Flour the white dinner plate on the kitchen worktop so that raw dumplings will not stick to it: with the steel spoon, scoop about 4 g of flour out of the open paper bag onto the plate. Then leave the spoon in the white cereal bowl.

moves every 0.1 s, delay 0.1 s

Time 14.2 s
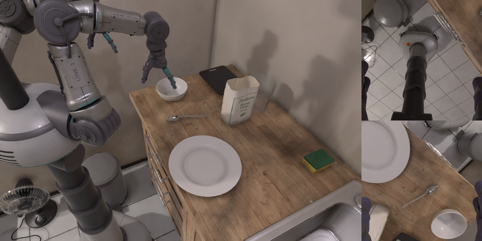C545 R480606403500600500406500533083t500450596i508549597m492549597e431551379 L429601444500600500594500467083t500550596i508451597m492451597e376569432

hold
R503501502500499499500t500504500i500496500m500496500 L497500500
R508503505500497498500t500507500i500493500m500493500 L492501499
R517507511500494496500t500510500i500490500m500490500 L484501499
R527511517500491493500t500510500i500490500m500490500 L475502499
R534513522500489491500t500509500i500490500m500490500 L469503499
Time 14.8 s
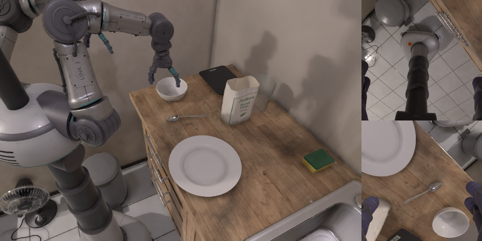C545 R485609407504600500404504527070t500459596i508540597m492540597e435551381 L424601444500600500594500467083t500550596i508451597m492451597e372568433

R537514524500488490500t500507500i500489500m500489500 L467503498
R537515524501488490500t500506500i500489500m500489500e524513523 L467503498
R538515524501488490500t500505500i500491500m500491500e522517525 L466503498
R538514524500488490500t500506500i500496500m500496500e523518523 L466503498
R537515524500488490500t500507500i500497500m500497500e523520521 L466503498
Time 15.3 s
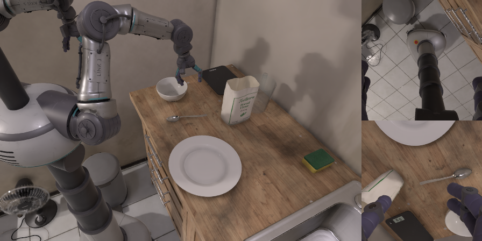C545 R506617420522597504403522504045t500469597i508526597m492526597e448557393 L406603443500600500594500467083t500550596i508451597m492451597e353568435

R537515524501488490500t500501500i500495499m500495499e522525522 L467503498
R538515524501487490500t500515497i500484496m500484496e522527520 L467503498
R538515524500487490500t500499500i500499500m500499500e524528516 L467503498
R538515523500488490500t500501500i500504501m500504501e527528511 L468503498
R536514523500488490500t500498500i500506501m500506501 L474503498
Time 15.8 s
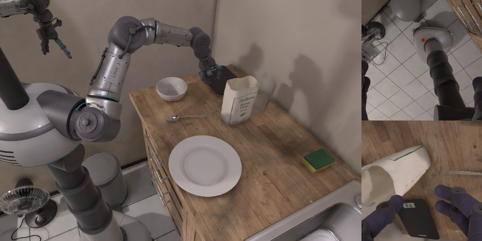C545 R527625434538592511410539482029t500477596i508518596m492518596e461571404 L387605442500600500594500467083t500550596i508451597m492451597e335572432

R535513522500488491500t500500499i500504500m500504500 L482502499
R529511518501491493500t500500499 L491501500
R520507512501494495500t500499500
R510504506500496497500
R503501502 L499499499
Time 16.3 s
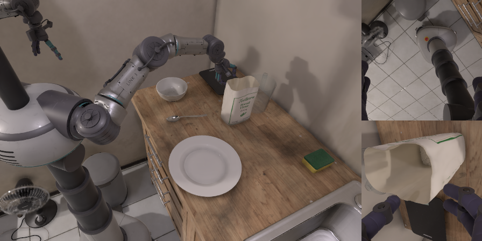C545 R542631444547586519420551468036t500476596i508523597m492523597e475585406 L381606441500600500594500467083t500550596i508451597m492451597e328576430

hold
hold
R500500500
R500502500
R501505500
R502510501
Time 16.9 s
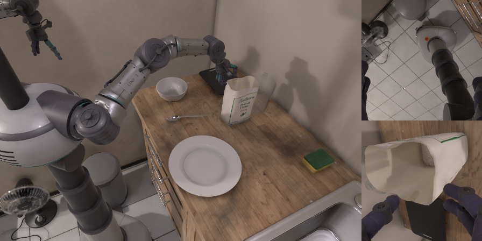C545 R542632444547586519421551467036t500475596i508523597m492523597e476586406 L381606441500600500594500467083t500550596i508451597m492451597e328575430

R502514501501501499500
R503518501
R503519501 L500500500
R503519501
R502516501
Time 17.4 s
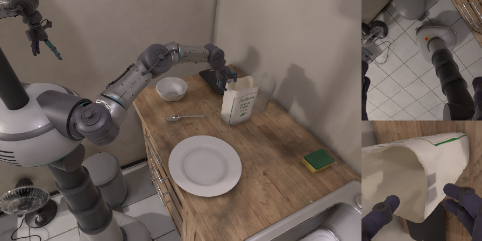C545 R544640445548585520421552468036t500475596i508523597m492523597e477592407 L381606441500600500594500467083t500550596i508451597m492451597e328575430

R501512500
R501507500
hold
hold
hold
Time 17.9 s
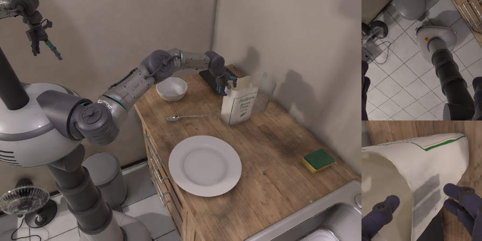C545 R544646445548585520421552468036t500475596i508523597m492523597e479596407 L381606441500600500594500467083t500550596i508451597m492451597e328575430

hold
R500500500t500502500i500498500m500498500
Rt500505500i500495500m500495500
hold
Rt500505500i500495500m500495500
Rt500505500i500495500m500495500
Rt500505500i500495500m500495500
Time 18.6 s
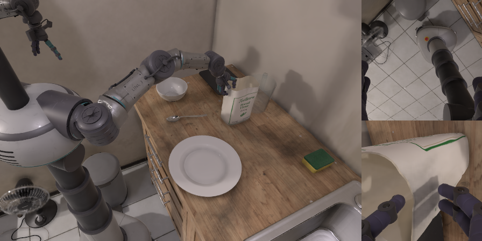C545 R544646445548585520421552468026t500481596i508518597m492518597e479596407 L381606441500600500594500467083t500550596i508451597m492451597e328575430

Rt500505500i500495500m500495500
Rt500505500i500495500m500495500
Rt500505500i500495500m500495500
Rt500505500i500495500m500501500
Rt500505500i500495500m500501500
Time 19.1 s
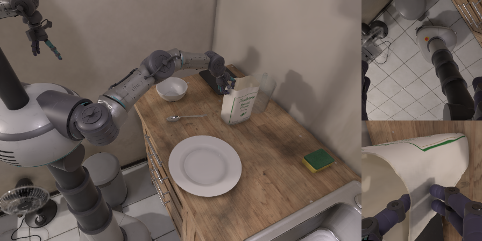C545 R544646445548585520421552468012t500488596i508511597m492512597e479596407 L381606441500600500594500467083t500550596i508451597m492451597e328575430

Rt500505500i500495500m500502500
Rt500505500i500501500
Rt500505500
Rt500502499i500495498m500496499
Rt500506496i500490497m500492498
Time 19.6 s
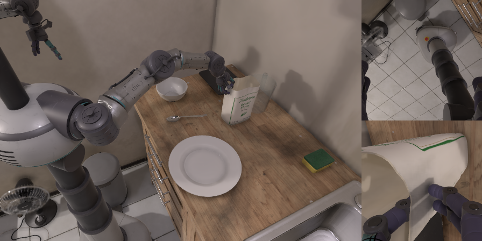C545 R544646445548585520421552468006t500495596i508511597m492514597e479596407 L381606441500600500594500467083t500550596i508451597m492451597e328576430

Rt500510493i500486495m500489496
Ri500488496
Rt500511494i500488495
hold
hold
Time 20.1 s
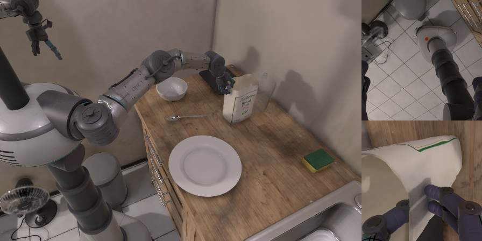C545 R545646445548586520421552468001t500496595i508508597m492509596e479596407 L381606441500600500594500467083t500550596i508451597m492451597e328575430

hold
hold
R499498500
hold
hold
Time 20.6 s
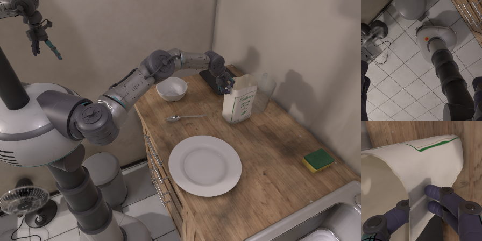C545 R544646445548586520421552468001t500496595i508508597m492509596e479596407 L381606441500600500594500467083t500550596i508451597m492451597e328575430

hold
R499499498
R497498497
R493498495500499500500
R490498492500497500500
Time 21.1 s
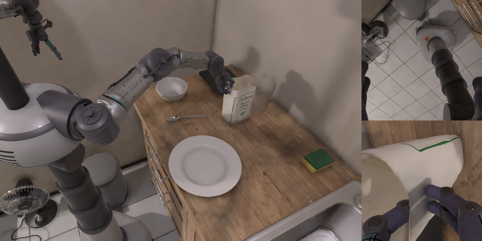C545 R543645444548586520421552468001t500496595i508508597m492509596e478595407 L381606441500600500594500467083t500550596i508451597m492451597e328575430

R486498489500496500500
R483498487500496500500
R480499486500495499500
R479499485500495499500
R479499485500495500500
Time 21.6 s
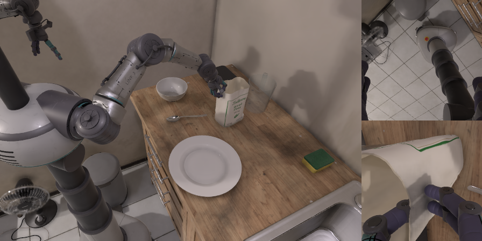C545 R535645438546585523424552462001t500496595i508508597m492509595e472582406 L381606441500600500594500467083t500550596i508451597m492451597e328575430

R479500485500495500500
R480500485500495500500
R481499486500496500500
R486499490500497500500
R491499494500498500500t500509495i500488494
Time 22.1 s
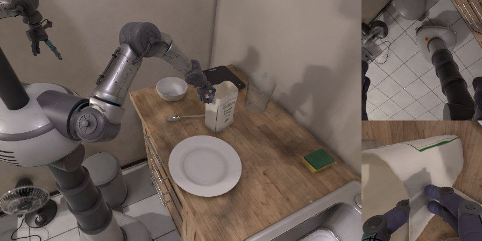C545 R524645430544586527427552455001t500496595i508508597m492509595e470570399 L381606441500600500594500467083t500550596i508451597m492451597e328575430

hold
R499499499
hold
hold
R500500500
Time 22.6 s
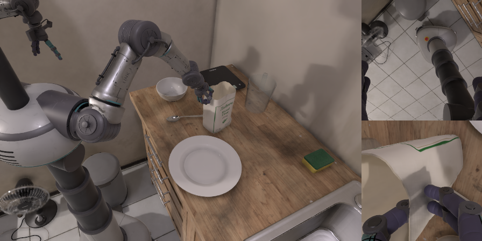C545 R523645429544586528428552454001t500496595i508508597m492509595e471568397 L381606441500600500594500467083t500550596i508451597m492451597e328576430

hold
Rt500505498i500494498m500497499
Rt500499500i500500501m500499500
Ri500501500m500501500
hold
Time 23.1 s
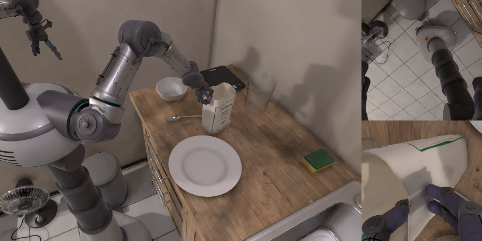C545 R523645429544586528428552454004t500494595i508509598m492510596e471568397 L381606441500600500594500467083t500550596i508451597m492451597e328575430

Rt500500499i500501499m500501499
Rm500501500
Rt500495500i500505500m500505500
Rt500489501i500508500m500509501
Rt500487501i500509500m500511501
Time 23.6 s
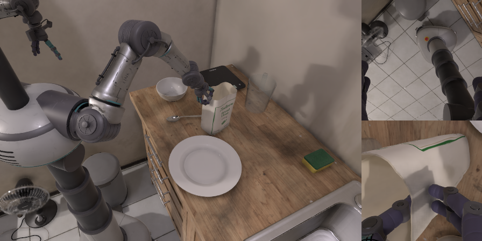C545 R523645429544586528428552454010t500491595i508512597m492514596e471568397 L381606441500600500594500467083t500550596i508451597m492451597e328575430

Rt500490501
hold
Rm500501500
Rm500499500
Rt500499500m500498500
Rm500498500
Rm500498500
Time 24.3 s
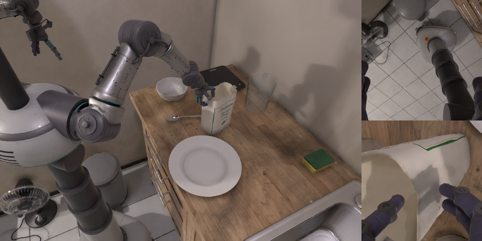C545 R523645429544586528428552454030t500479596i508520597m492521597e471568397 L381606441500600500594500467083t500550596i508451597m492451597e328575430

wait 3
R500500499
hold
hold
R500500500
hold
hold
R499495499
R498489498
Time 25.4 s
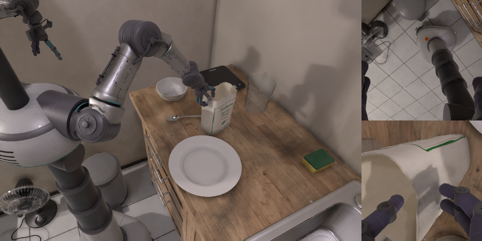C545 R523645429544586528428552454030t500479596i508520597m492520597e471568397 L381606441500600500594500467083t500550596i508451597m492451597e328575430

R494481497499498500500
R490475498498496500500t500502500i500498500m500498500
R485480501494490501500t500505500i500495500m500495500
R480489505490482502500t500505500i500495500
R479497508488479502500t500505500i500495500m500495500
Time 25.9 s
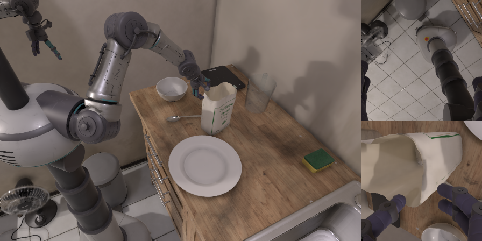C545 R517635429540588527433548443024t500482596i508517597m492518597e463563396 L381606441500600500594500467083t500550596i508451597m492451597e328575430

R479502509488478502500t500509497i500492498m500493498
R480506509488478502500t500501500i500498500m500499500e488506510
R480508510488478502500m500500501
R482512511488478502500t500497501m500501501
R483518512488479502500
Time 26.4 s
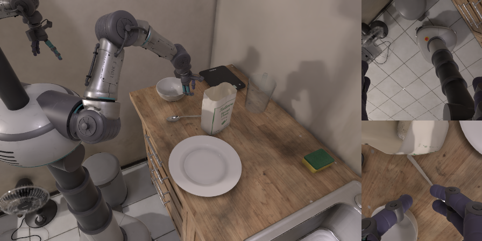C545 R505638434527594519463529412016t500486596i508513597m492514597e456564400 L381606441500600500594500467083t500550596i508451597m492451597e328576430

R485526513488478502500i500501500e498521518
R486533515488477503500
R489539517488478502500
R492543517489480502500
R493543516490482502500e503542518
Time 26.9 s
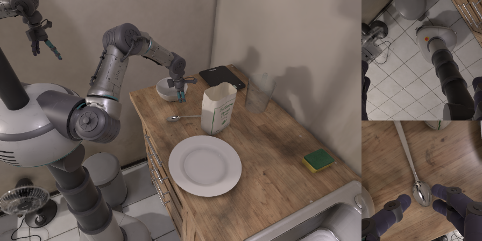C545 R498655441518598506503506400017t500485596i508514597m492514597e456577409 L381606441500600500594500467083t500550596i508451597m492451597e328576430

R494539514491484501500
R496528510494489501500
R498517506497493501500
R499508502
R499502500499499500500
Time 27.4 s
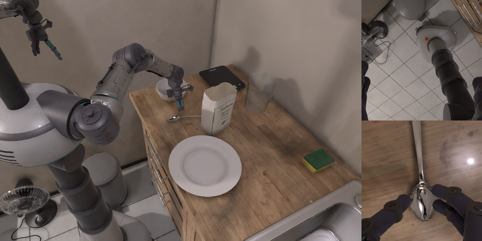C545 R495671447515599497525494403017t500485596i508514597m492514597e458595416 L381606441500600500594500467083t500550596i508451597m492451597e328575430

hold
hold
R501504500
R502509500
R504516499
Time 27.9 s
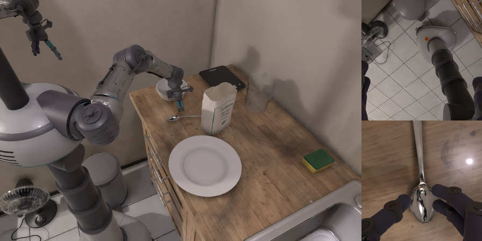C545 R495673447515599497525493403017t500485596i508514597m492514597e458596416 L381606441500600500594500467083t500550596i508451597m492451597e328575430

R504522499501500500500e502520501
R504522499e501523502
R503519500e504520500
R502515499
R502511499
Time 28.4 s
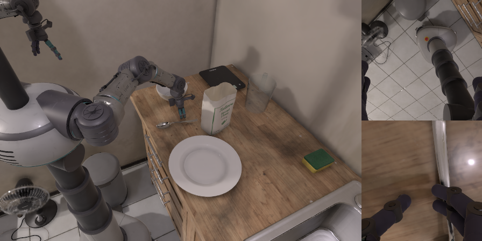C545 R497684447515599498525494403017t500485596i508514597m492514597e460606416 L381606441500600500594500467083t500550596i508451597m492451597e328575430

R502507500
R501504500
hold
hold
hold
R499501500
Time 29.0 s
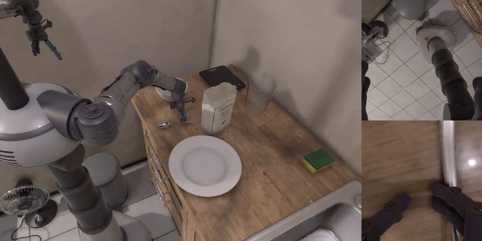C545 R498686447515599498525494403017t500485596i508514597m492513597e461610416 L381606441500600500594500467083t500550596i508451597m492451597e328575430

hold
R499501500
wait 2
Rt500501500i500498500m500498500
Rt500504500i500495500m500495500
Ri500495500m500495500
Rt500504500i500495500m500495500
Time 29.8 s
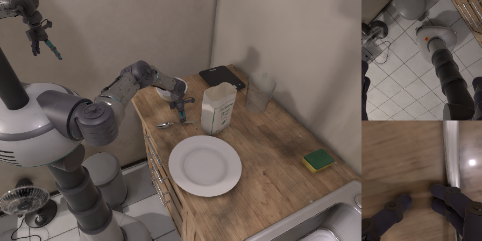C545 R498687447515599498525494403014t500486596i508512597m492512597e461610416 L381606441500600500594500467083t500550596i508451597m492451597e328575430

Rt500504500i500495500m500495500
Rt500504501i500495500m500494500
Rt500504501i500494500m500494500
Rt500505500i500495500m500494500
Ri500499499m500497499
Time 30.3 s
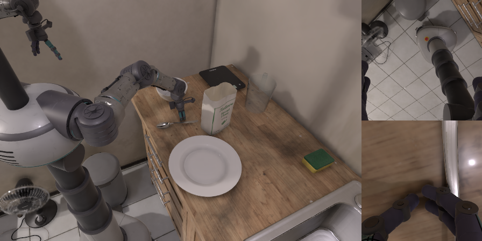C545 R498687447515599498525494403001t500493596i508505597m492507597e461610416 L381606441500600500594500467083t500550596i508451597m492451597e328575430

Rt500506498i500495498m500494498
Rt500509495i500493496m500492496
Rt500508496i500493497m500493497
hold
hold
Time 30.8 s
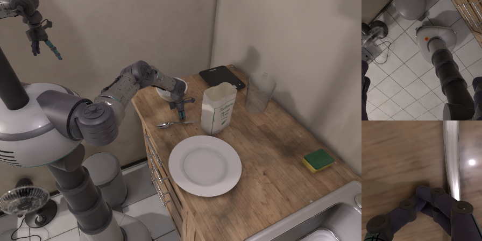C545 R498687447515599498525494403000t500498595i508501596m492501596e461610416 L381606441500600500594500467083t500550596i508451597m492451597e328575430

R500496500t500501498i500499499m500499499
R500492500t500493500i500507500m500507500
R499486499t500488501i500512501m500512501
R497481497i500512501
R491483492t500493501i500508501
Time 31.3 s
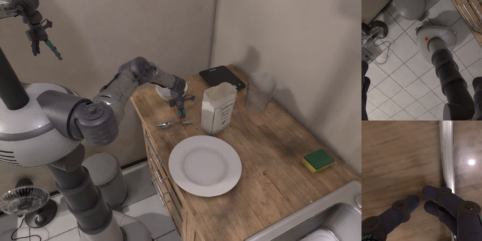C545 R497682446515599498525494403006t500490595i508508596m492509596e460607416 L381606441500600500594500467083t500550596i508451597m492451597e328575430

R485489487500499499500
R481494484
R480499483500499500500
R484504485
R488508488500499500500
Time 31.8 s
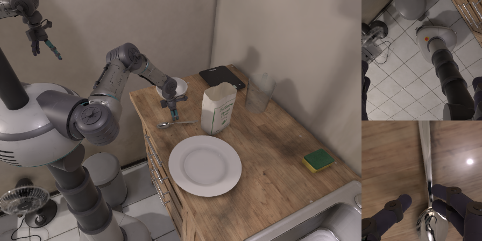C545 R489679439516599498526494404016t500486596i508514597m492513597e453596416 L381606441500600500594500467083t500550596i508451597m492451597e328575430

R494512493
R500514497
R502513499
R502510500
R501506500
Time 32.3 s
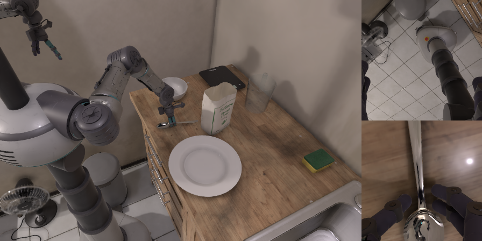C545 R487685436516599498527494404016t500486596i508514597m492513597e453598417 L381606441500600500594500467083t500550596i508451597m492451597e328575430

R500503500
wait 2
R500500499
hold
Rt500502500i500498500m500498500
Rt500505500i500495500m500495500
Rt500505500i500495500m500495500
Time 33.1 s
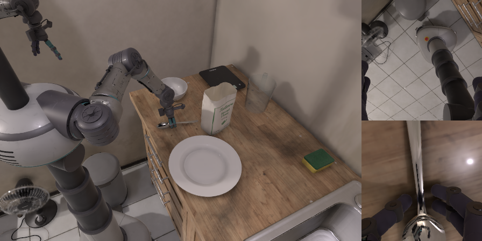C545 R487687436516599498527494404014t500487596i508513597m492513597e454600417 L381606441500600500594500467083t500550596i508451597m492451597e328575430

Rt500505500i500494500m500495500
Rt500505500i500494500m500495500
Rt500505500i500494500m500495500
Rt500505500i500494500m500495500
Rt500502499i500498499m500498499
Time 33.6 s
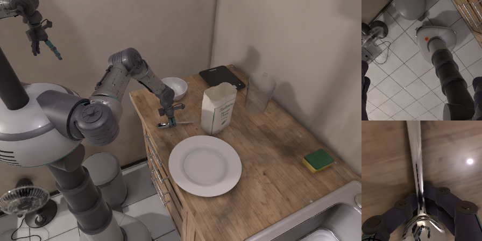C545 R487687436516599498527494404000t500494596i508505597m492505597e454600417 L381606441500600500594500467083t500550596i508451597m492451597e328575430

Rt500506497i500495497m500495497
Rt500509496i500493497m500493497
Ri500493497
hold
Rt500506497
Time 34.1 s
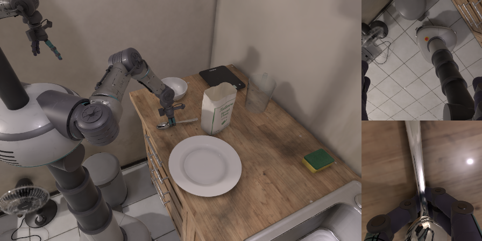C545 R487687436516599498527494404000t500498595i508502596m492502596e454600417 L381606441500600500594500467083t500550596i508451597m492451597e328575430

hold
R497499501500500501500
R493499502500500502500
R489498504500505502500
R488498504500511502500
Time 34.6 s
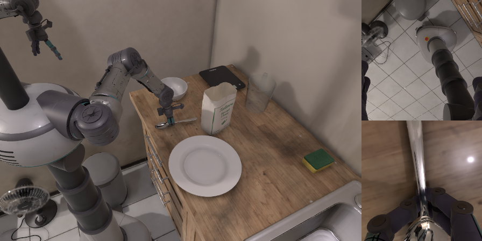C545 R485686437514599498526494404000t500498595i508501596m492502596e453599417 L381606441500600500594500467083t500550596i508451597m492451597e328575430

R490499503500515502500t500505497i500495498m500496498
R493499502500517502500t500502499i500497499m500498499
R495499501500518502500
R496500501500519501500
R496500501501519500500i500497499e501500500
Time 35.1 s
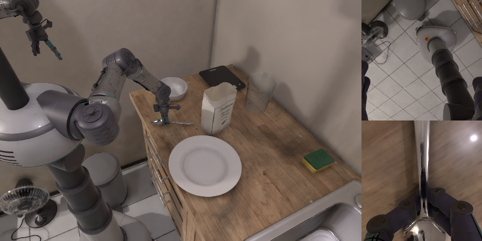C545 R481686438510599494496495400000t500498595i508502597m492502596e449601418 L381606441500600500594500467083t500550596i508451597m492451597e328575430

R496500501501518501500e503497499
R497499501501518501500e500500500
R497500500500518501500
R497500500500518501500e502501500
R497499501501518501500
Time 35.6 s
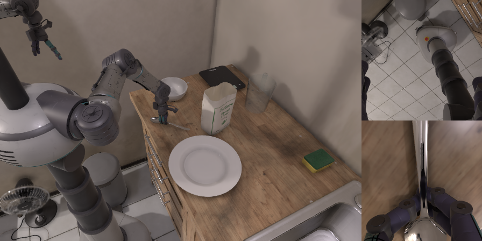C545 R479686439506600492462495407000t500497595i508502597m492502596e449601418 L381606441500600500594500467083t500550596i508451597m492451597e328575430

R497499501501519500500
R497499501500519500500e500500500
R497500501501518501500
R497500501501518501500e503497499
R497500500501518500500
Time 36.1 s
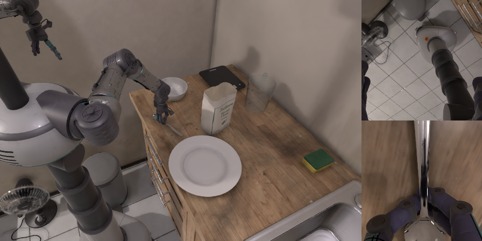C545 R477686439502600493433496426000t500497595i508502597m492502596e449601418 L381606441500600500594500467083t500550596i508451597m492451597e328575430

R498499500501518500500
R498499500501518501500e503497499
R497500501501518501500
R498500501500518500500
R498500500500518500500e504497499
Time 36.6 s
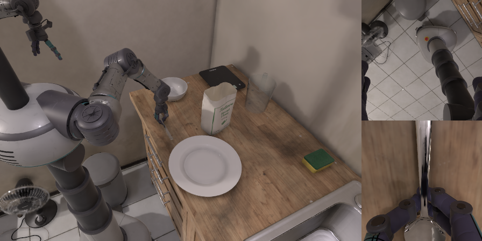C545 R476686440499600494411496454000t500497595i508502597m492502596e450600417 L381606441500600500594500467083t500550596i508451597m492451597e328575430

R498499500501518500500
R498499500501519500500
R498500500501518500500
R498500500501518500500e503497499
R498500500501518500500
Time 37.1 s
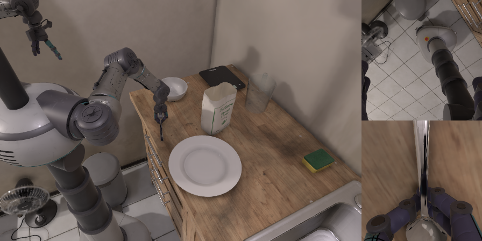C545 R474686440497600496401497487000t500497595i508502597m492502596e450600417 L381606441500600500594500467083t500550596i508451597m492451597e328575430

R499499500501518500500
R499499500501518500500
R498500500501519500500e503496499
R499500499501518500500
R500500500501518500500
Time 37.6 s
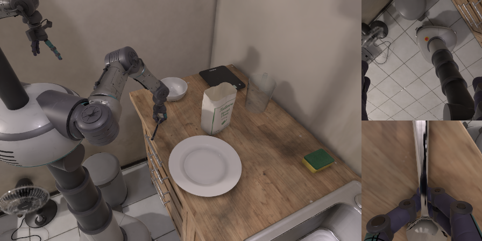C545 R474686440496600499403497522000t500497595i508502597m492502596e451599417 L381606441500600500594500467083t500550596i508451597m492451597e328575430

R499500500501518500500
R498500500500518500500e502497499
R499500500500518499500
R500500500501516499500
R499499499501512500500
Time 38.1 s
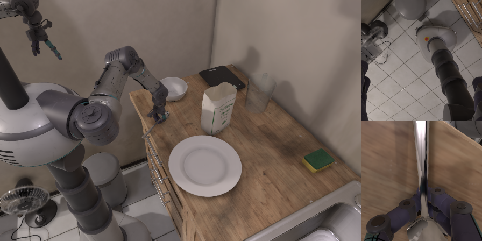C545 R473686440497600501415497553000t500497595i508502597m492502596e451598417 L381606441500600500594500467083t500550596i508451597m492451597e328575430

R499499500501507500500
R500500500500503500500
Rt500504498m500497499
hold
Ri500496498
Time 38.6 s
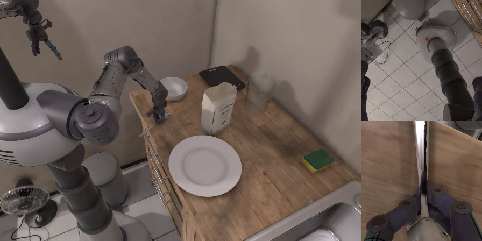C545 R473686440497600502421497561000t500498595i508502597m492502596e451598417 L381606441500600500594500467083t500550596i508451597m492451597e328575430

hold
Rt500500499i500501499m500501499
Rt500492500i500508500m500508500
Rt500487501i500513501m500513501
Rt500488501i500512501
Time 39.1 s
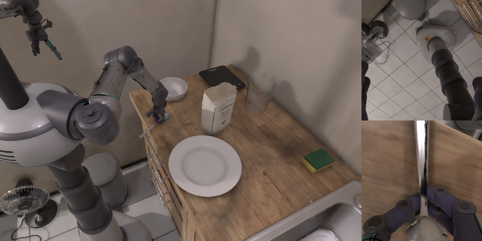C545 R473686440497600502421497561000t500494595i508505596m492506596e451598417 L381606441500600500594500467083t500550596i508451597m492451597e328575430

Ri500508500
hold
hold
hold
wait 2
Re496503501
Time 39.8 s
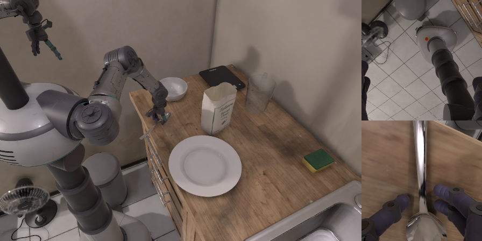C545 R473686440497600502421497561020t500484596i508515597m492515597e451598417 L381606441500600500594500467083t500550596i508451597m492451597e328575430

Re491504501
R500496499
R500492499
R499487498502502501500
R498482497505504502500
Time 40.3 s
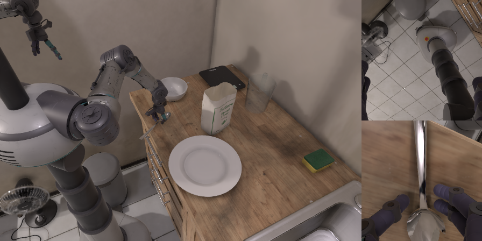C545 R473684440497600502421496561020t500484596i508515597m492515597e448598417 L381606441500600500594500467083t500550596i508451597m492451597e328576430

R497484494509506503500
R495490491512509504500
R494494491513510505500
R493496492511509504500e539485484
R493498492509507504500e527492488
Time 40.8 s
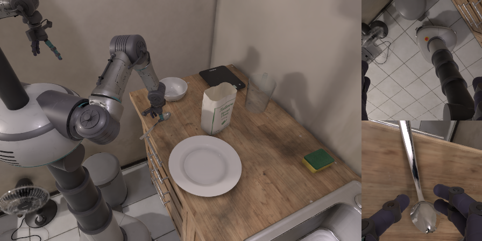C545 R470678436492597523432478570020t500484596i508515597m492515597e459585413 L381606441500600500594500467083t500550596i508451597m492451597e328576430

R493499491509507504500e503497498
R493498491513510505500
R491498489518513506500
R490498487520515506500
R491498486521516506500
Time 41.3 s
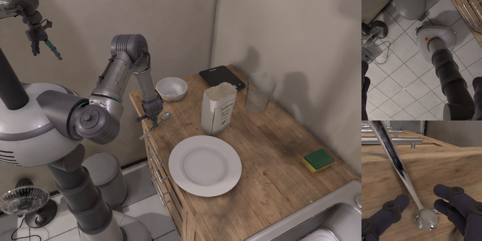C545 R466677431489587547449454573020t500484596i508515597m492515597e460584412 L381606441500600500594500467083t500550596i508451597m492451597e328575430

R490499487521516507500
R489499487521516508500
R489499487521516508500
R489500487521516507500
R489500487521516507500
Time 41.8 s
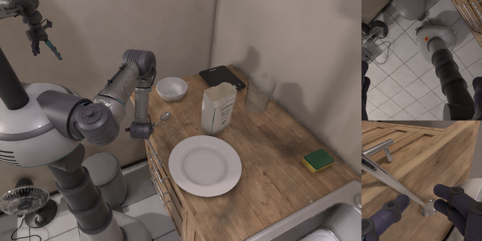C545 R460676424498561579479423560020t500484596i508515597m492515597e465598414 L381606441500600500594500467083t500550596i508451597m492451597e328575430

R489500488521516508500
R491500490519514507500
R491502491515511506500e520538481
R492502492513509505500e541538463
R494501493515510505500e543542450
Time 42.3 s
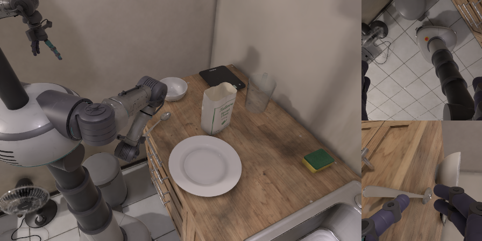C545 R455677418514534593503406533020t500484596i508515597m492515597e472620409 L381606441500600500594500467083t500550596i508451597m492451597e328575430

R494501493518513506500e528548443
R493503492520515507500e510549443
R492505492521516507500e495545449
R493506493521516507500e484540457
R494507494520515507500e477534464
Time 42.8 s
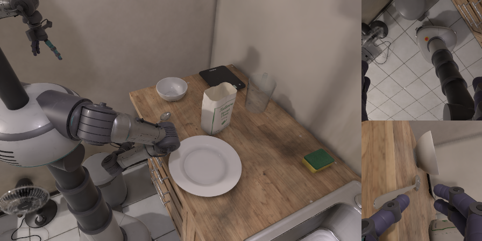C545 R452678414538503593519402496020t500484596i508515597m492515597e484645381 L381606441500600500594500467083t500550596i508451597m492451597e328575430

R494509496520515508500e472529470
R495511498521515508500e466526476
R497513499521516507500e462522481
R499515501520516508500e459518487
R500515502520515508500e457514493
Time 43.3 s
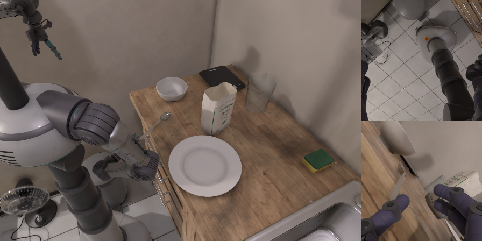C545 R450684413564478573524415453020t500484596i508515597m492515597e468661365 L381606441500600500594500467083t500550596i508451597m492451597e328575430

R500515502520515507500e455510499
R501513502517513506500e458505505
R501509501511509504500e470501506
R500506500506505503500e482500505
R500503500503502501500
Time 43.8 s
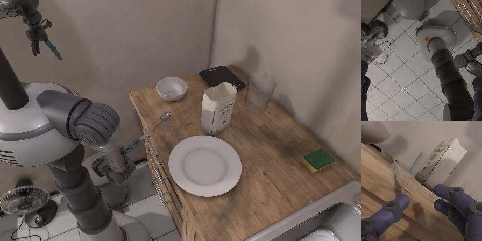C545 R451690413581468549519436426020t500484596i508515597m492515597e446665365 L381606441500600500594500467083t500550596i508451597m492451597e328575430

R500500500501501500500
hold
hold
R502500501
R503500503
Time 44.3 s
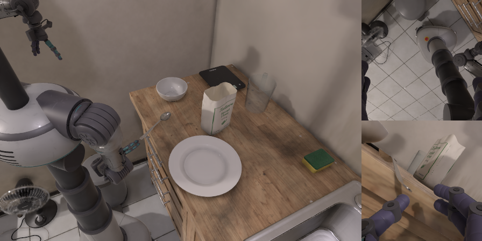C545 R451690413582467547518437424020t500484596i508515597m492515597e444665366 L381606441500600500594500467083t500550596i508451597m492451597e328575430

R505500506e499500500
R507501508e499500500
R508501508e501500503
R508500509e503499505
R508501509e503498506
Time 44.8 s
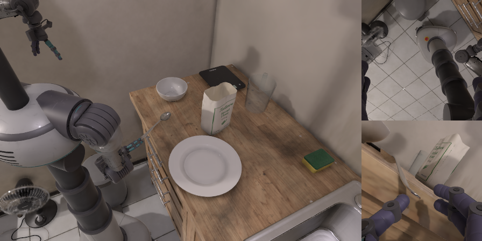C545 R454691417582467547518437424020t500484596i508515597m492515597e444665367 L381606441500600500594500467083t500550596i508451597m492451597e328576430

R507501509499500501500e502498506
R505500507
R504500503
hold
R500500501
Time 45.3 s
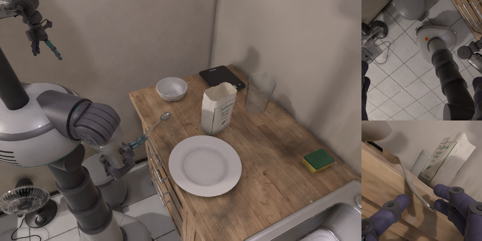C545 R457691420582468547519437425020t500484596i508515597m492515597e445665369 L381606441500600500594500467083t500550596i508451597m492451597e328575430

hold
R500500500
Rt500502500i500498500m500497500
Rt500505500i500495500m500494500
Rt500505500
Rt500505500i500495500m500494499
Rt500505500i500495500m500494499
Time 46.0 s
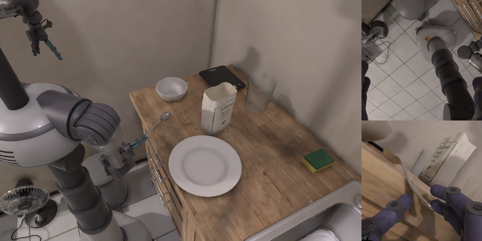C545 R457691420582469547519437425012t500488596i508512597m492511597e445665370 L381606441500600500594500467083t500550596i508451597m492451597e328575430

Rt500505500i500495500m500494500
Rt500505500i500495500m500495500
Rt500505500i500495500m500495500
Rt500505500i500495500
Rt500507497i500495498m500495498
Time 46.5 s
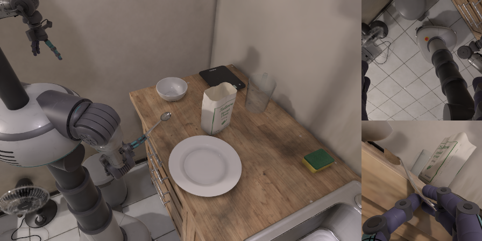C545 R457691420582469547519437425000t500494596i508506597m492503597e445665370 L381606441500600500594500467083t500550596i508451597m492451597e328575430

Rt500514491i500489494m500489494
Rt500521484i500483489m500483489
Ri500483489
Ri500483490
Rm500491494
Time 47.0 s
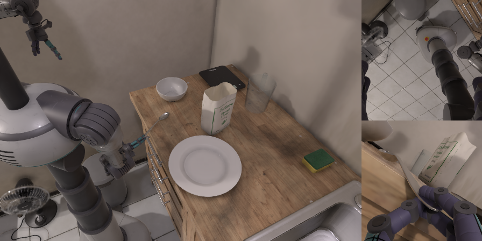C545 R457691420582469547519437425000t500500594i508504596m492494593e445665370 L381606441500600500594500467083t500550596i508451597m492451597e328575430

R500499500 L500499500
R500495500e500495499 L500495500e500495500
R500487499e500487499 L500487500e500487500
R500479499e501481499 L500479499e500480500
R500475500e504479497 L500475499e501477500
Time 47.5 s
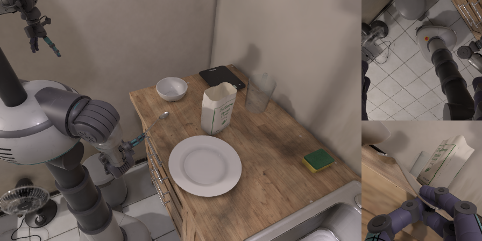C545 R457687420582469547519437425000t500501593i508504596m492492591e445662369 L381602441500600500594500467083t500550596i508451597m492451597e328573430

R500475500e504480497 L500475500e501478499
R500477500e503480498 L500478500e501479500
R500481500e499480501 L500482500e500481501
R500488500e493480505 L500488500e499484501
hold
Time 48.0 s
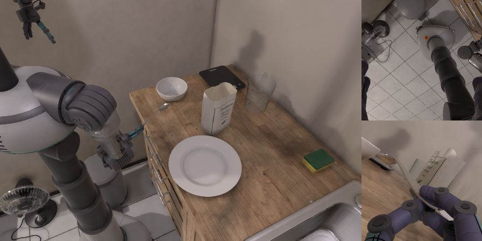C545 R457675420582469547519436425000t500501593i508504596m492492591e447651368 L381590441500600500594500467083t500550596i508451597m492451597e328561430

L500500500
hold
hold
hold
R504496504
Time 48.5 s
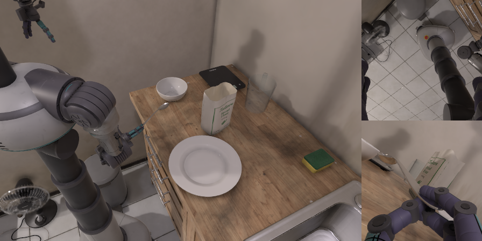C545 R457675421582469547519437425000t500501593i508504596m492492591e445648369 L381590441500600500594500467083t500550596i508451597m492451597e328559430

R509491510500500501500
R516483518500501503500
R521477525499502504500
R525473529499502505500
R527472531499502505500
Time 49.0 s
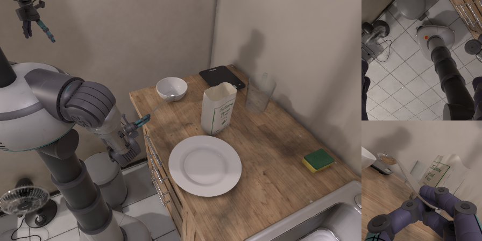C545 R465667430585473546520437425000t500501593i508504596m492492591e452648371 L381590441500600500594500467083t500550596i508451597m492451597e328559430

R527471531499502505500e516494512
R527469530498502506500
R528468528498502507500
R528467526497502507500
R528465524496502508500e521484517
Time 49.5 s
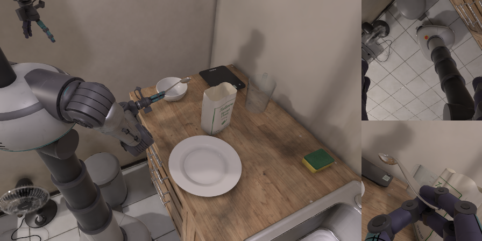C545 R480651446589485543525437427000t500501593i508504596m492492591e462644378 L381590441500600500594500467083t500550596i508451597m492451597e328559430

R528463521496502509500e526479519
R528462517496502509500e528475519
R529462513495503510500e527473517
R531461507494505511500e524474514
R532461501494506512500e522473511
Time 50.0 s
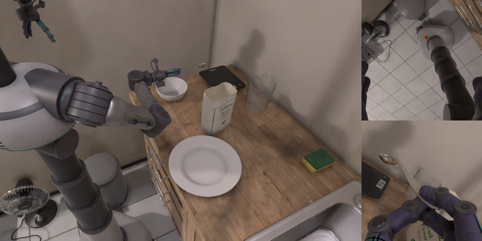C545 R496631456592505539533435431000t500501593i508504596m492492591e476632387 L381590441500600500594500467083t500550596i508451597m492451597e328559430

R531462494494508514500e524469507
R531465487493509514500e526465504
R528469480493508514500e526466497
R524472475493508515500e524467492
R519477470492507516500e522469487
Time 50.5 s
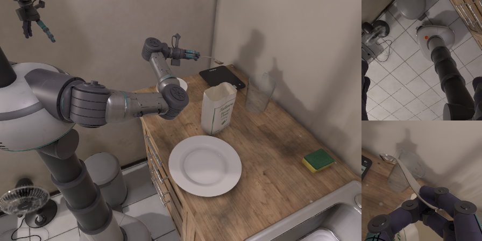C545 R512612450592533523540436434000t500501593i508504596m492492591e489615390 L381590441500600500594500467083t500550596i508451597m492451597e328559430

R515481467492505516500e521469483
R513484467493504515500e522460477
R511487468493504514500e519459474
R508491474494504511500e512470478
R504494483496503507500e506483486
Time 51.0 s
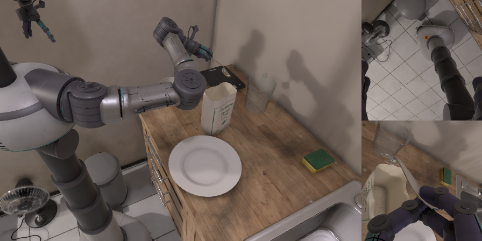C545 R520603433580559508551439439000t500501593i508504596m492492591e501595380 L381590441500600500594500467083t500550596i508451597m492451597e328559430

R502497492498501504500
R500499498
hold
hold
hold
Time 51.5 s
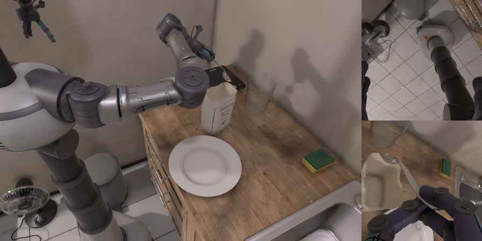C545 R521602430577563505553440440000t500501593i508504596m492492591e503591376 L381590441500600500594500467083t500550596i508451597m492451597e328559430

hold
R502501500499500502500
R504502500497499504500
R506504501493498507500e500493501 Le500500500
R509506502490497511500e498490504
R511509502489497513500e498490505 Le500500500
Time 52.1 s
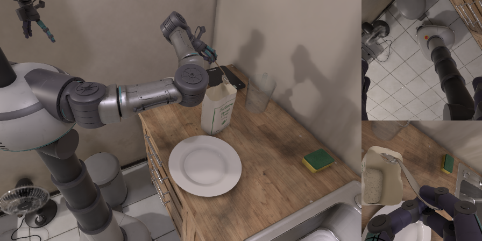C545 R523604430572570501559440446000t500501593i508504596m492492591e502589377 L381590441500600500594500467083t500550596i508451597m492451597e328559430

R511514501489498514500e497490507
R509522501490499515500
R508530500491500514500
R506537499492502512500
R504540498494503511500
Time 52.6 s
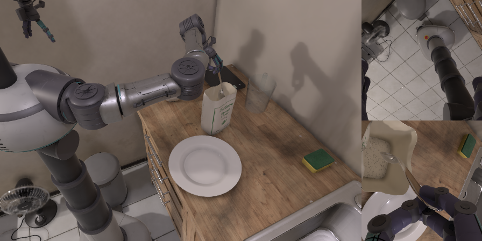C545 R528616430551585487575448458000t500501593i508504596m492492591e501587381 L381590441500600500594500467083t500550596i508451597m492451597e328560430

R503541499496503510500
R502540499496504509500
R501532499497503506500
R500523499499502504500
R500517499499502502500
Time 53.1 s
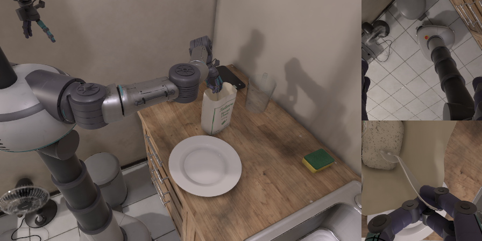C545 R529637430537590478580457457000t500501593i508504596m492492591e498594386 L381590441500600500594500467083t500550596i508451597m492451597e328560430

R500515499499501501500
R500515500
R500513500501501499500
R501509500503501497500
R502504500504500495500
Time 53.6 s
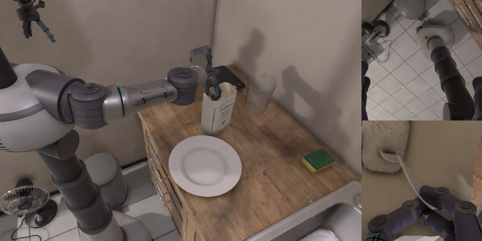C545 R529645430535591477579458455000t500501593i508504596m492492591e497598387 L381590441500600500594500467083t500550596i508451597m492451597e328560430

R502502500505500495500
R502501501505500495500
R502501500505500494500
R502501500506499494500
R502502500505499494500
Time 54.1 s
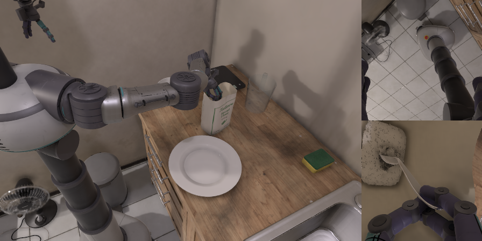C545 R530646430545588486575454452000t500501593i508504596m492492591e499599383 L381590441500600500594500467083t500550596i508451597m492451597e328560430

R502502501505499494500
R502503501505499494500e501506493
R502503501505499494500
R503504501505499494500
R503504501505499494500
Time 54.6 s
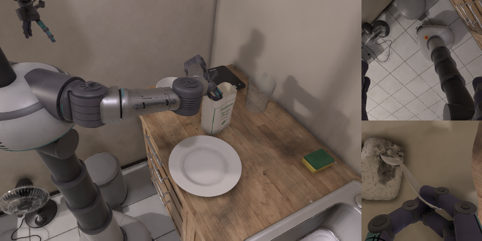C545 R532648431554584495570451448000t500501593i508504596m492491591e500600379 L381590441500600500594500467083t500550596i508451597m492451597e328559430

R503503500505499494500
R502502500505499495500
R500499500504500496500
R499495500504502496500
R498491499503503496500
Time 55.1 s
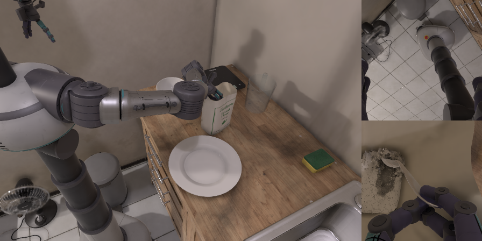C545 R533649431562579502566450445000t500501593i508504597m492491591e501601376 L381590441500600500594500467083t500550596i508451597m492451597e328559430

R495488499502502497500
R494487499501501496500
R493487499501500494500
R490488498501499492500
R488488496502498490500
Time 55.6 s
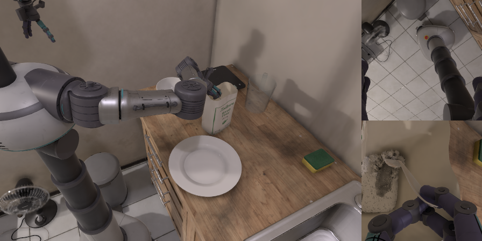C545 R530642431568573504560446441000t500501593i508504597m492491591e502599375 L381590441500600500594500467083t500550596i508451597m492451597e328559430

R487488494502497489500
R488487494502497490500
R489483494502498491500
R490477494503499493500
R490471494503499494500
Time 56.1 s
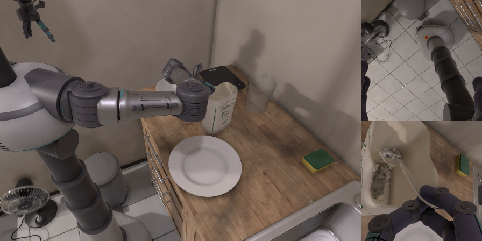C545 R524634428580559510553438442000t500501593i508504597m492491591e503598371 L381590441500600500594500467083t500550596i508451597m492451597e328559430

R491468493502499495500
R492466494502499496500
R492466494503500496500
R492467494502500496500
R493470494502500497500
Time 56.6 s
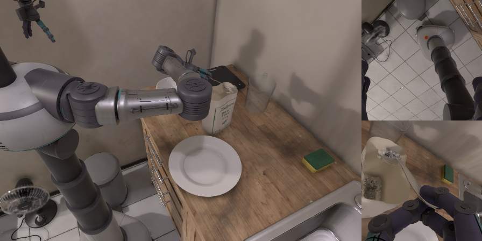C545 R519616424585551514548437439000t500501593i508504597m492491591e505593368 L381590441500600500594500467083t500550596i508451597m492451597e328559430

R495478496502500498500e499498499
R497486497501500498500
R498493499
hold
hold
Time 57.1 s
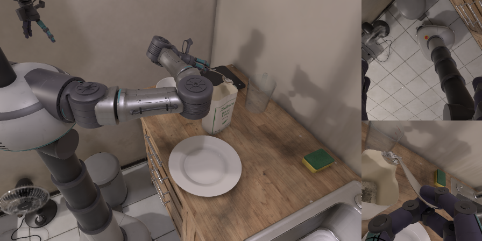C545 R517607423586548515546437438000t500501593i508504597m492491591e505591367 L381590441500600500594500467083t500550596i508451597m492451597e328559430

hold
hold
hold
hold
hold
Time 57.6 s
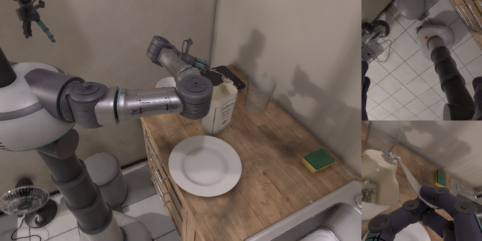C545 R517607423586548515546437438000t500501593i508504597m492491591e505591367 L381590441500600500594500467083t500550596i508451597m492451597e328559430

hold
hold
hold
hold
hold
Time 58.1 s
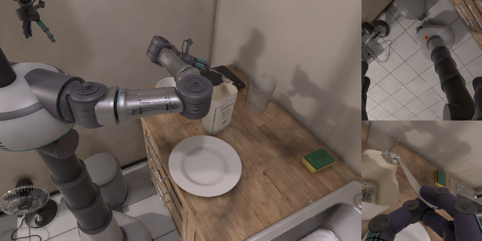C545 R517607423586548515546437438000t500501593i508504597m492491591e505591367 L381590441500600500594500467083t500550596i508451597m492451597e328559430

R497500496500502500500
R492500493500504500500e500492501 Le501500500
R489500492500505500500e499477503 Le501500500
R489500490501506500500e497470504
R489500489501507499500e496469504
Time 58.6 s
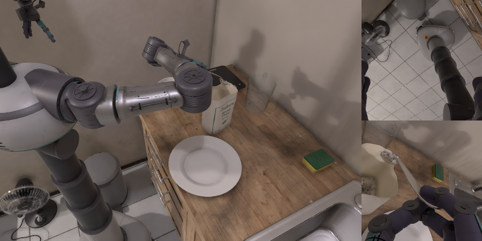C545 R514608420587549510542437435000t500501593i508504597m492491591e504586368 L381590441500600500594500467083t500550596i508451597m492451597e328559430

R488501488500508499500e493470508
R484501483500511500500e489465510
R478501477500514500500e485463513
R476503474501516499500e484469516
R477506475501516498500e484478518
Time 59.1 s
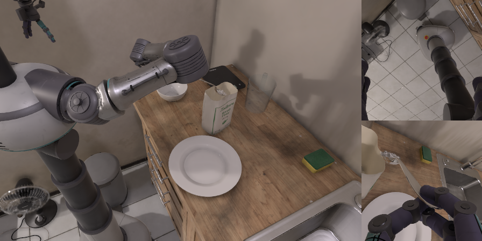C545 R505608410588548492528437427000t500501593i508504597m492491591e500568372 L381590441500600500594500467083t500550596i508451597m492451597e328559430

R478513476500516499500e485486521
R479519477500516499500e486492524
R482524479501514499500e487498526
R486528482501512499500e487503527
R490531485501510499500e486507528
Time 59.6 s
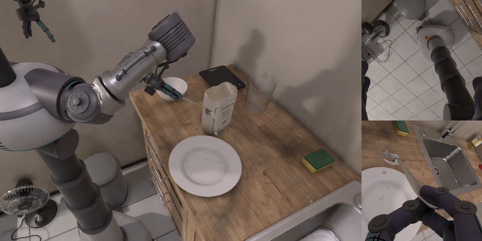C545 R494618397583546469505437422000t500501593i508504597m492491591e491561384 L381590441500600500594500467083t500550596i508451597m492451597e328559430

R492533487500508499500e485511529
R493534489500507499500e484515529
R494534490500507500500e488521525
R496534490500507500500
R497534490500506501500
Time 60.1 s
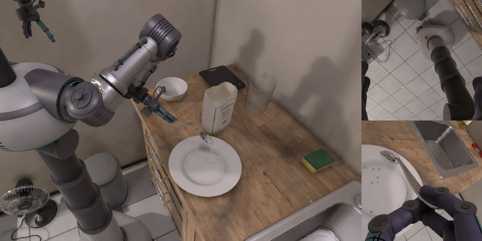C545 R490636390578544456492437422000t500501593i508504597m492491591e484568399 L381590441500600500594500467083t500550596i508451597m492451597e328559430

R498531491500504502500
R500525492499502504500
R505517494497499508500
R510510495496496513500
R513502496496493515500
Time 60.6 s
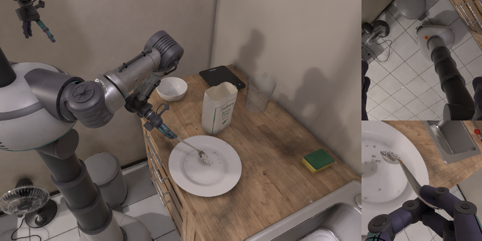C545 R491650386572550452496434425000t500501593i508504597m492491591e485580402 L381590441500600500594500467083t500550596i508451597m492451597e328559430

R515496496496491515500
R515491496497491515500
R515488496497490515500
R516486496497490515500
R516486496497490514500
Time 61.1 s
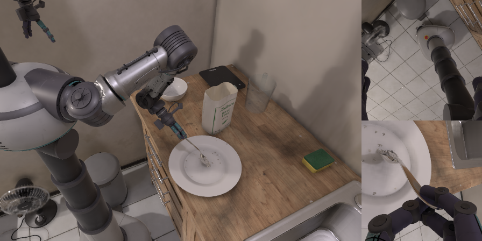C545 R499647384563566459527432432000t500501593i508504597m492491591e493571389 L381590441500600500594500467083t500550596i508451597m492451597e328559430

R515485496497491513500
R512484496497492511500
R508483497499494508500
R506484499500496505500
R504488499499498503500
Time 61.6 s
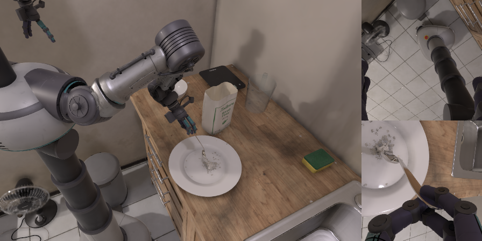C545 R505639383554577465550438440000t500501593i508504597m492491591e496560371 L381590441500600500594500467083t500550596i508451597m492451597e328559430

R502492499
R501495500
R500498500500500500500
hold
hold
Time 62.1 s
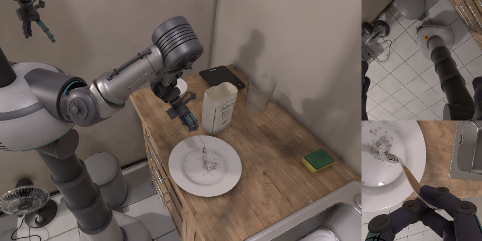C545 R506636382552578465552438441000t500501593i508504597m492491591e495557368 L381590441500600500594500467083t500550596i508451597m492451597e328559430

hold
hold
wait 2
R497499505501499499500
R493497513502498498500
R487494524503496497500
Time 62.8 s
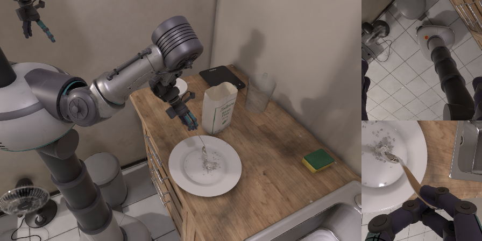C545 R505636384553578466552438441000t500501593i508504597m492491591e495557368 L381590441500600500594500467083t500550596i508451597m492451597e328559430

R482492533504495496500
R478492538504494495500
R477491540505494495500
R477491541505493495500
R477492541505493495500
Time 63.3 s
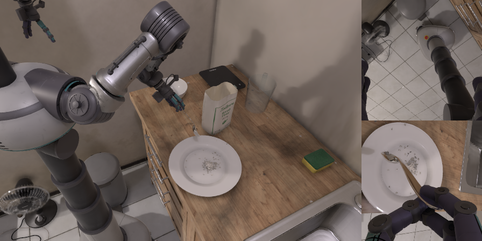C545 R495631403563575478553439441000t500501593i508504597m492491591e488555383 L381590441500600500594500467083t500550596i508451597m492451597e328559430

R477494541505492495500
R478495542505491495500
R480497543506490494500
R482499543506489494500
R483502544506488494500
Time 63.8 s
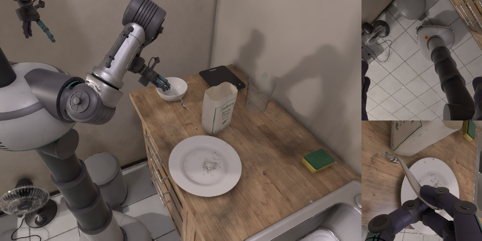C545 R482629427572569497556439445000t500501593i508504597m492491591e475556398 L381590441500600500594500467083t500550596i508451597m492451597e328559430

R485505544506487494500
R487508543506485494500
R489510542507484494500
R490515541507484494500
R490519538507485493500
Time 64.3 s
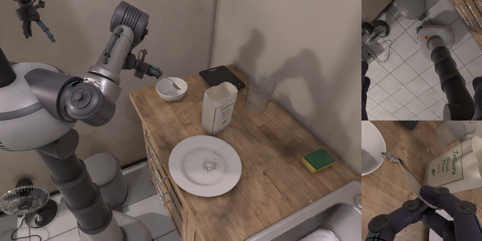C545 R475633451576560525564438454000t500501593i508504597m492491591e463564409 L381590441500600500594500467083t500550596i508451597m492451597e328559430

R492522528507488494500
R494524516507492495500
R496526506506495496500
R497527500506498496500
R497528497506499496500
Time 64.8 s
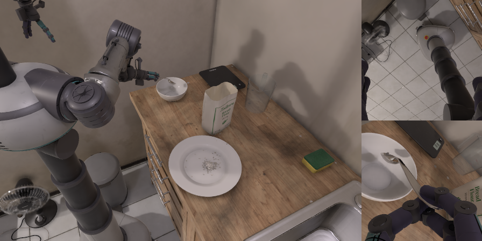C545 R471646462576548544565437457000t500501593i508504597m492491591e456578416 L381590441500600500594500467083t500550596i508451597m492451597e328559430

R497528496505500496500
R498525496505500497500
R498520496505500498500
R499516497503500498500
R499512498502500498500
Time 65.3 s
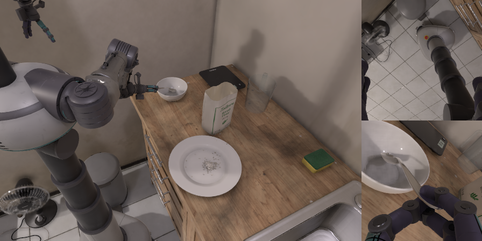C545 R470659460578539549561438451000t500501593i508504597m492491591e452593417 L381590441500600500594500467083t500550596i508451597m492451597e328559430

R499510498503500499500
R499510498503500499500
R499510498502500498500
R499509498502500498500
R499507498
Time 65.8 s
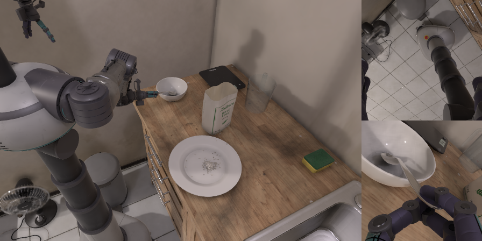C545 R469665459579535550560438449000t500501593i508504597m492491591e450600417 L381590441500600500594500467083t500550596i508451597m492451597e328559430

R499504499
R500502499501500500500
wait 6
Rt500513491i500484491m500497498
Rt500501498i500496497m500509503
Rt500486502i500509499m500522505
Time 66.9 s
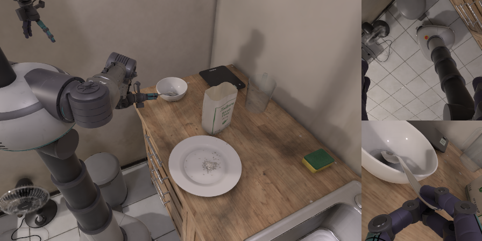C545 R469667459579533551559439448000t500501593i508504597m492491591e449603416 L381590441500600500594500467083t500550596i508451597m492451597e328559430

Rt500480503i500514500m500524505
Rt500480503i500515500m500522504
Rt500488502i500509501m500513502
Rt500496500i500503500
Rt500499500
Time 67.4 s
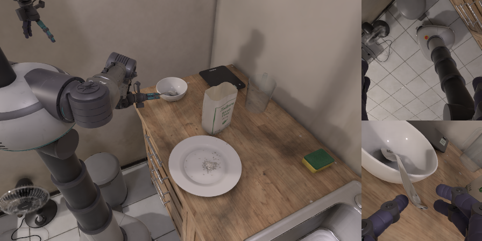C545 R469667459579533551559439448024t500482596i508518596m492516597e449603416 L381590441500600500594500467083t500550596i508451597m492451597e328559430

hold
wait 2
R498497497t500496500i500504500m500504500
R496495493e505495501
R493492487e508492501
R492489482m500502500e506489502
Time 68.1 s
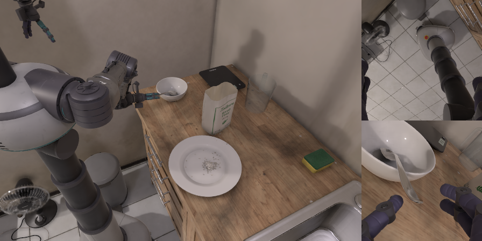C545 R468666457579533551559439448032t500478596i508521596m492521597e450602416 L381590441500600500594500467083t500550596i508451597m492451597e328559430

R500491476502502503500
R512496471505504507500
R525502469507506509500
R533507470509506511500
R536509473509506512500
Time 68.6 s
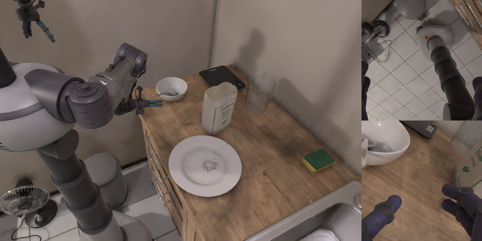C545 R474664443579538549562450439033t500477596i508522596m492522597e458596416 L381590441500600500594500467083t500550596i508451597m492451597e328559430

R538509474509507512500
R540508476509507511500
R540508478509507511500
R541509479509507512500
R541509480510506512500
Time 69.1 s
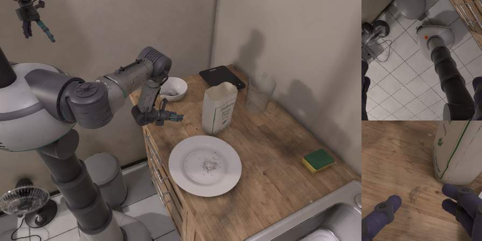C545 R495669430575547546562476425033t500477596i508522596m492522597e476595409 L381590441500600500594500467083t500550596i508451597m492451597e328559430

R539508481509506511500
R536507482508506510500
R527505487506504508500
R516503492504502505500
R507501497
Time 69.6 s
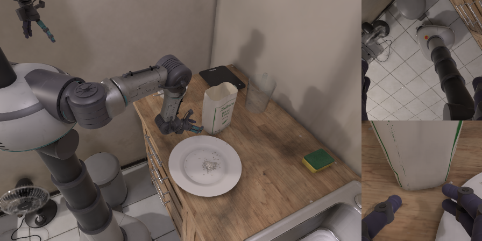C545 R514673421570554547556498417033t500477596i508522596m492522597e491595397 L381590441500600500594500467083t500550596i508451597m492451597e328559430

R502500499
hold
hold
R502501502
R505502505
R509504509500501500500
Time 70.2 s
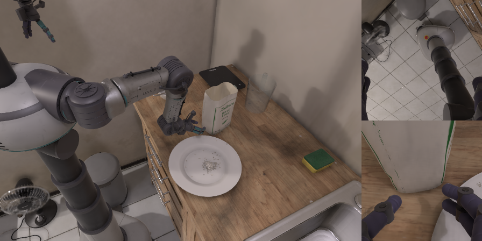C545 R515673421570554547556500417033t500477596i508522596m492522597e492595396 L381590441500600500594500467083t500550596i508451597m492451597e328559430

R512506512
R514506513500502500500
R515504513500503500500
R514502513500505500500
R514500514500507500500
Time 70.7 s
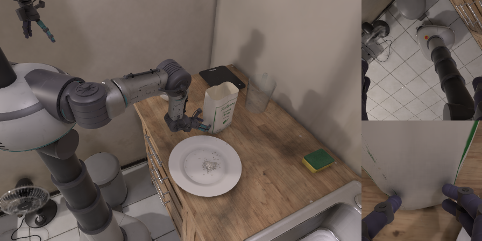C545 R522676427571554545553500416033t500477596i508522596m492522597e490598397 L381590441500600500594500467083t500550596i508451597m492451597e328559430

R514500513500507500500
R514500512500506500500
R514499512500506500500
R514500511500506500500
R514500511500504500500
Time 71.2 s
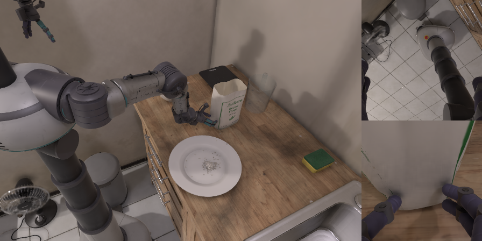C545 R530676434576555536543500410033t500477596i508522596m492522597e487602399 L381590441500600500594500467083t500550596i508451597m492451597e328559430

R514500510500504500500
R513499509500504500500
R511499509500503500500
R509500507500502500500
R506500504
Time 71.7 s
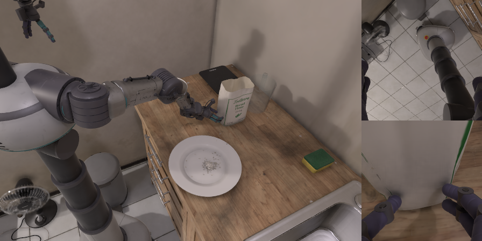C545 R537676440578555530536500407033t500477596i508522596m492522597e484608400 L381590441500600500594500467083t500550596i508451597m492451597e328559430

hold
hold
hold
hold
hold
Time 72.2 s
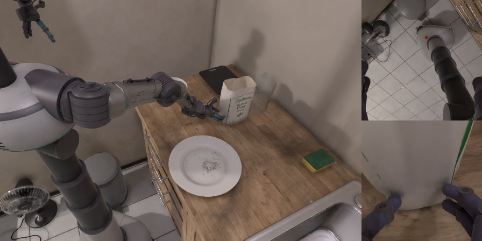C545 R538676441578555529535500406034t500477596i508522596m492522597e483610399 L381590441500600500594500467083t500550596i508451597m492451597e328559430

R496499498
R491498496
R484496493
R477494489
R471492486
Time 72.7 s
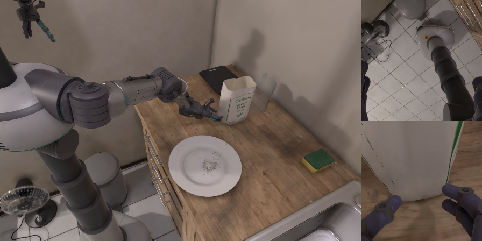C545 R534675439579555529535500406034t500477596i508522596m492522597e484606400 L381590441500600500594500467083t500550596i508451597m492451597e328559430

R467490485
R463489484
R461489482e495480507
R460488481
R460488482500501500500
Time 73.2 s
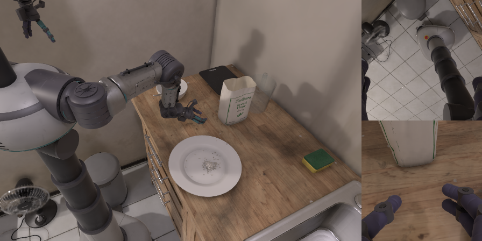C545 R516670431579554529535500406034t500477596i508522596m492522597e485593403 L381590441500600500594500467083t500550596i508451597m492451597e328559430

R461489483
R465490484
R475492488
R485495493
R493498496
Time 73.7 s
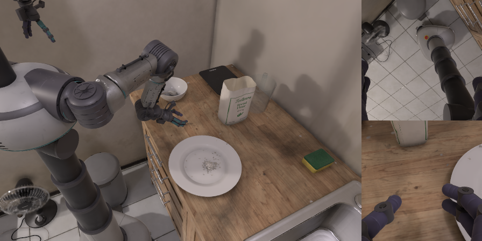C545 R497664422579554529535500406034t500477596i508522596m492522597e481588406 L381590441500600500594500467083t500550596i508451597m492451597e328559430

hold
hold
R500500500
hold
hold
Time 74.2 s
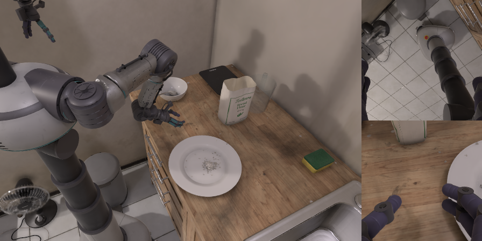C545 R495664421579554529534500406034t500477596i508522596m492522597e481588406 L381590441500600500594500467083t500550596i508451597m492451597e328559430

hold
hold
hold
hold
hold
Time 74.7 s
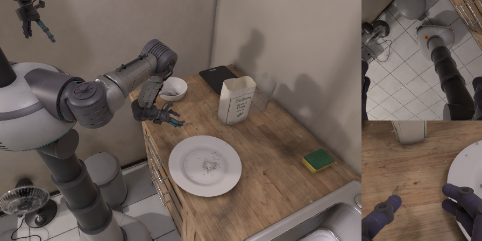C545 R495664421579554529534500406034t500477596i508522596m492522597e481588406 L381590441500600500594500467083t500550596i508451597m492451597e328559430

done
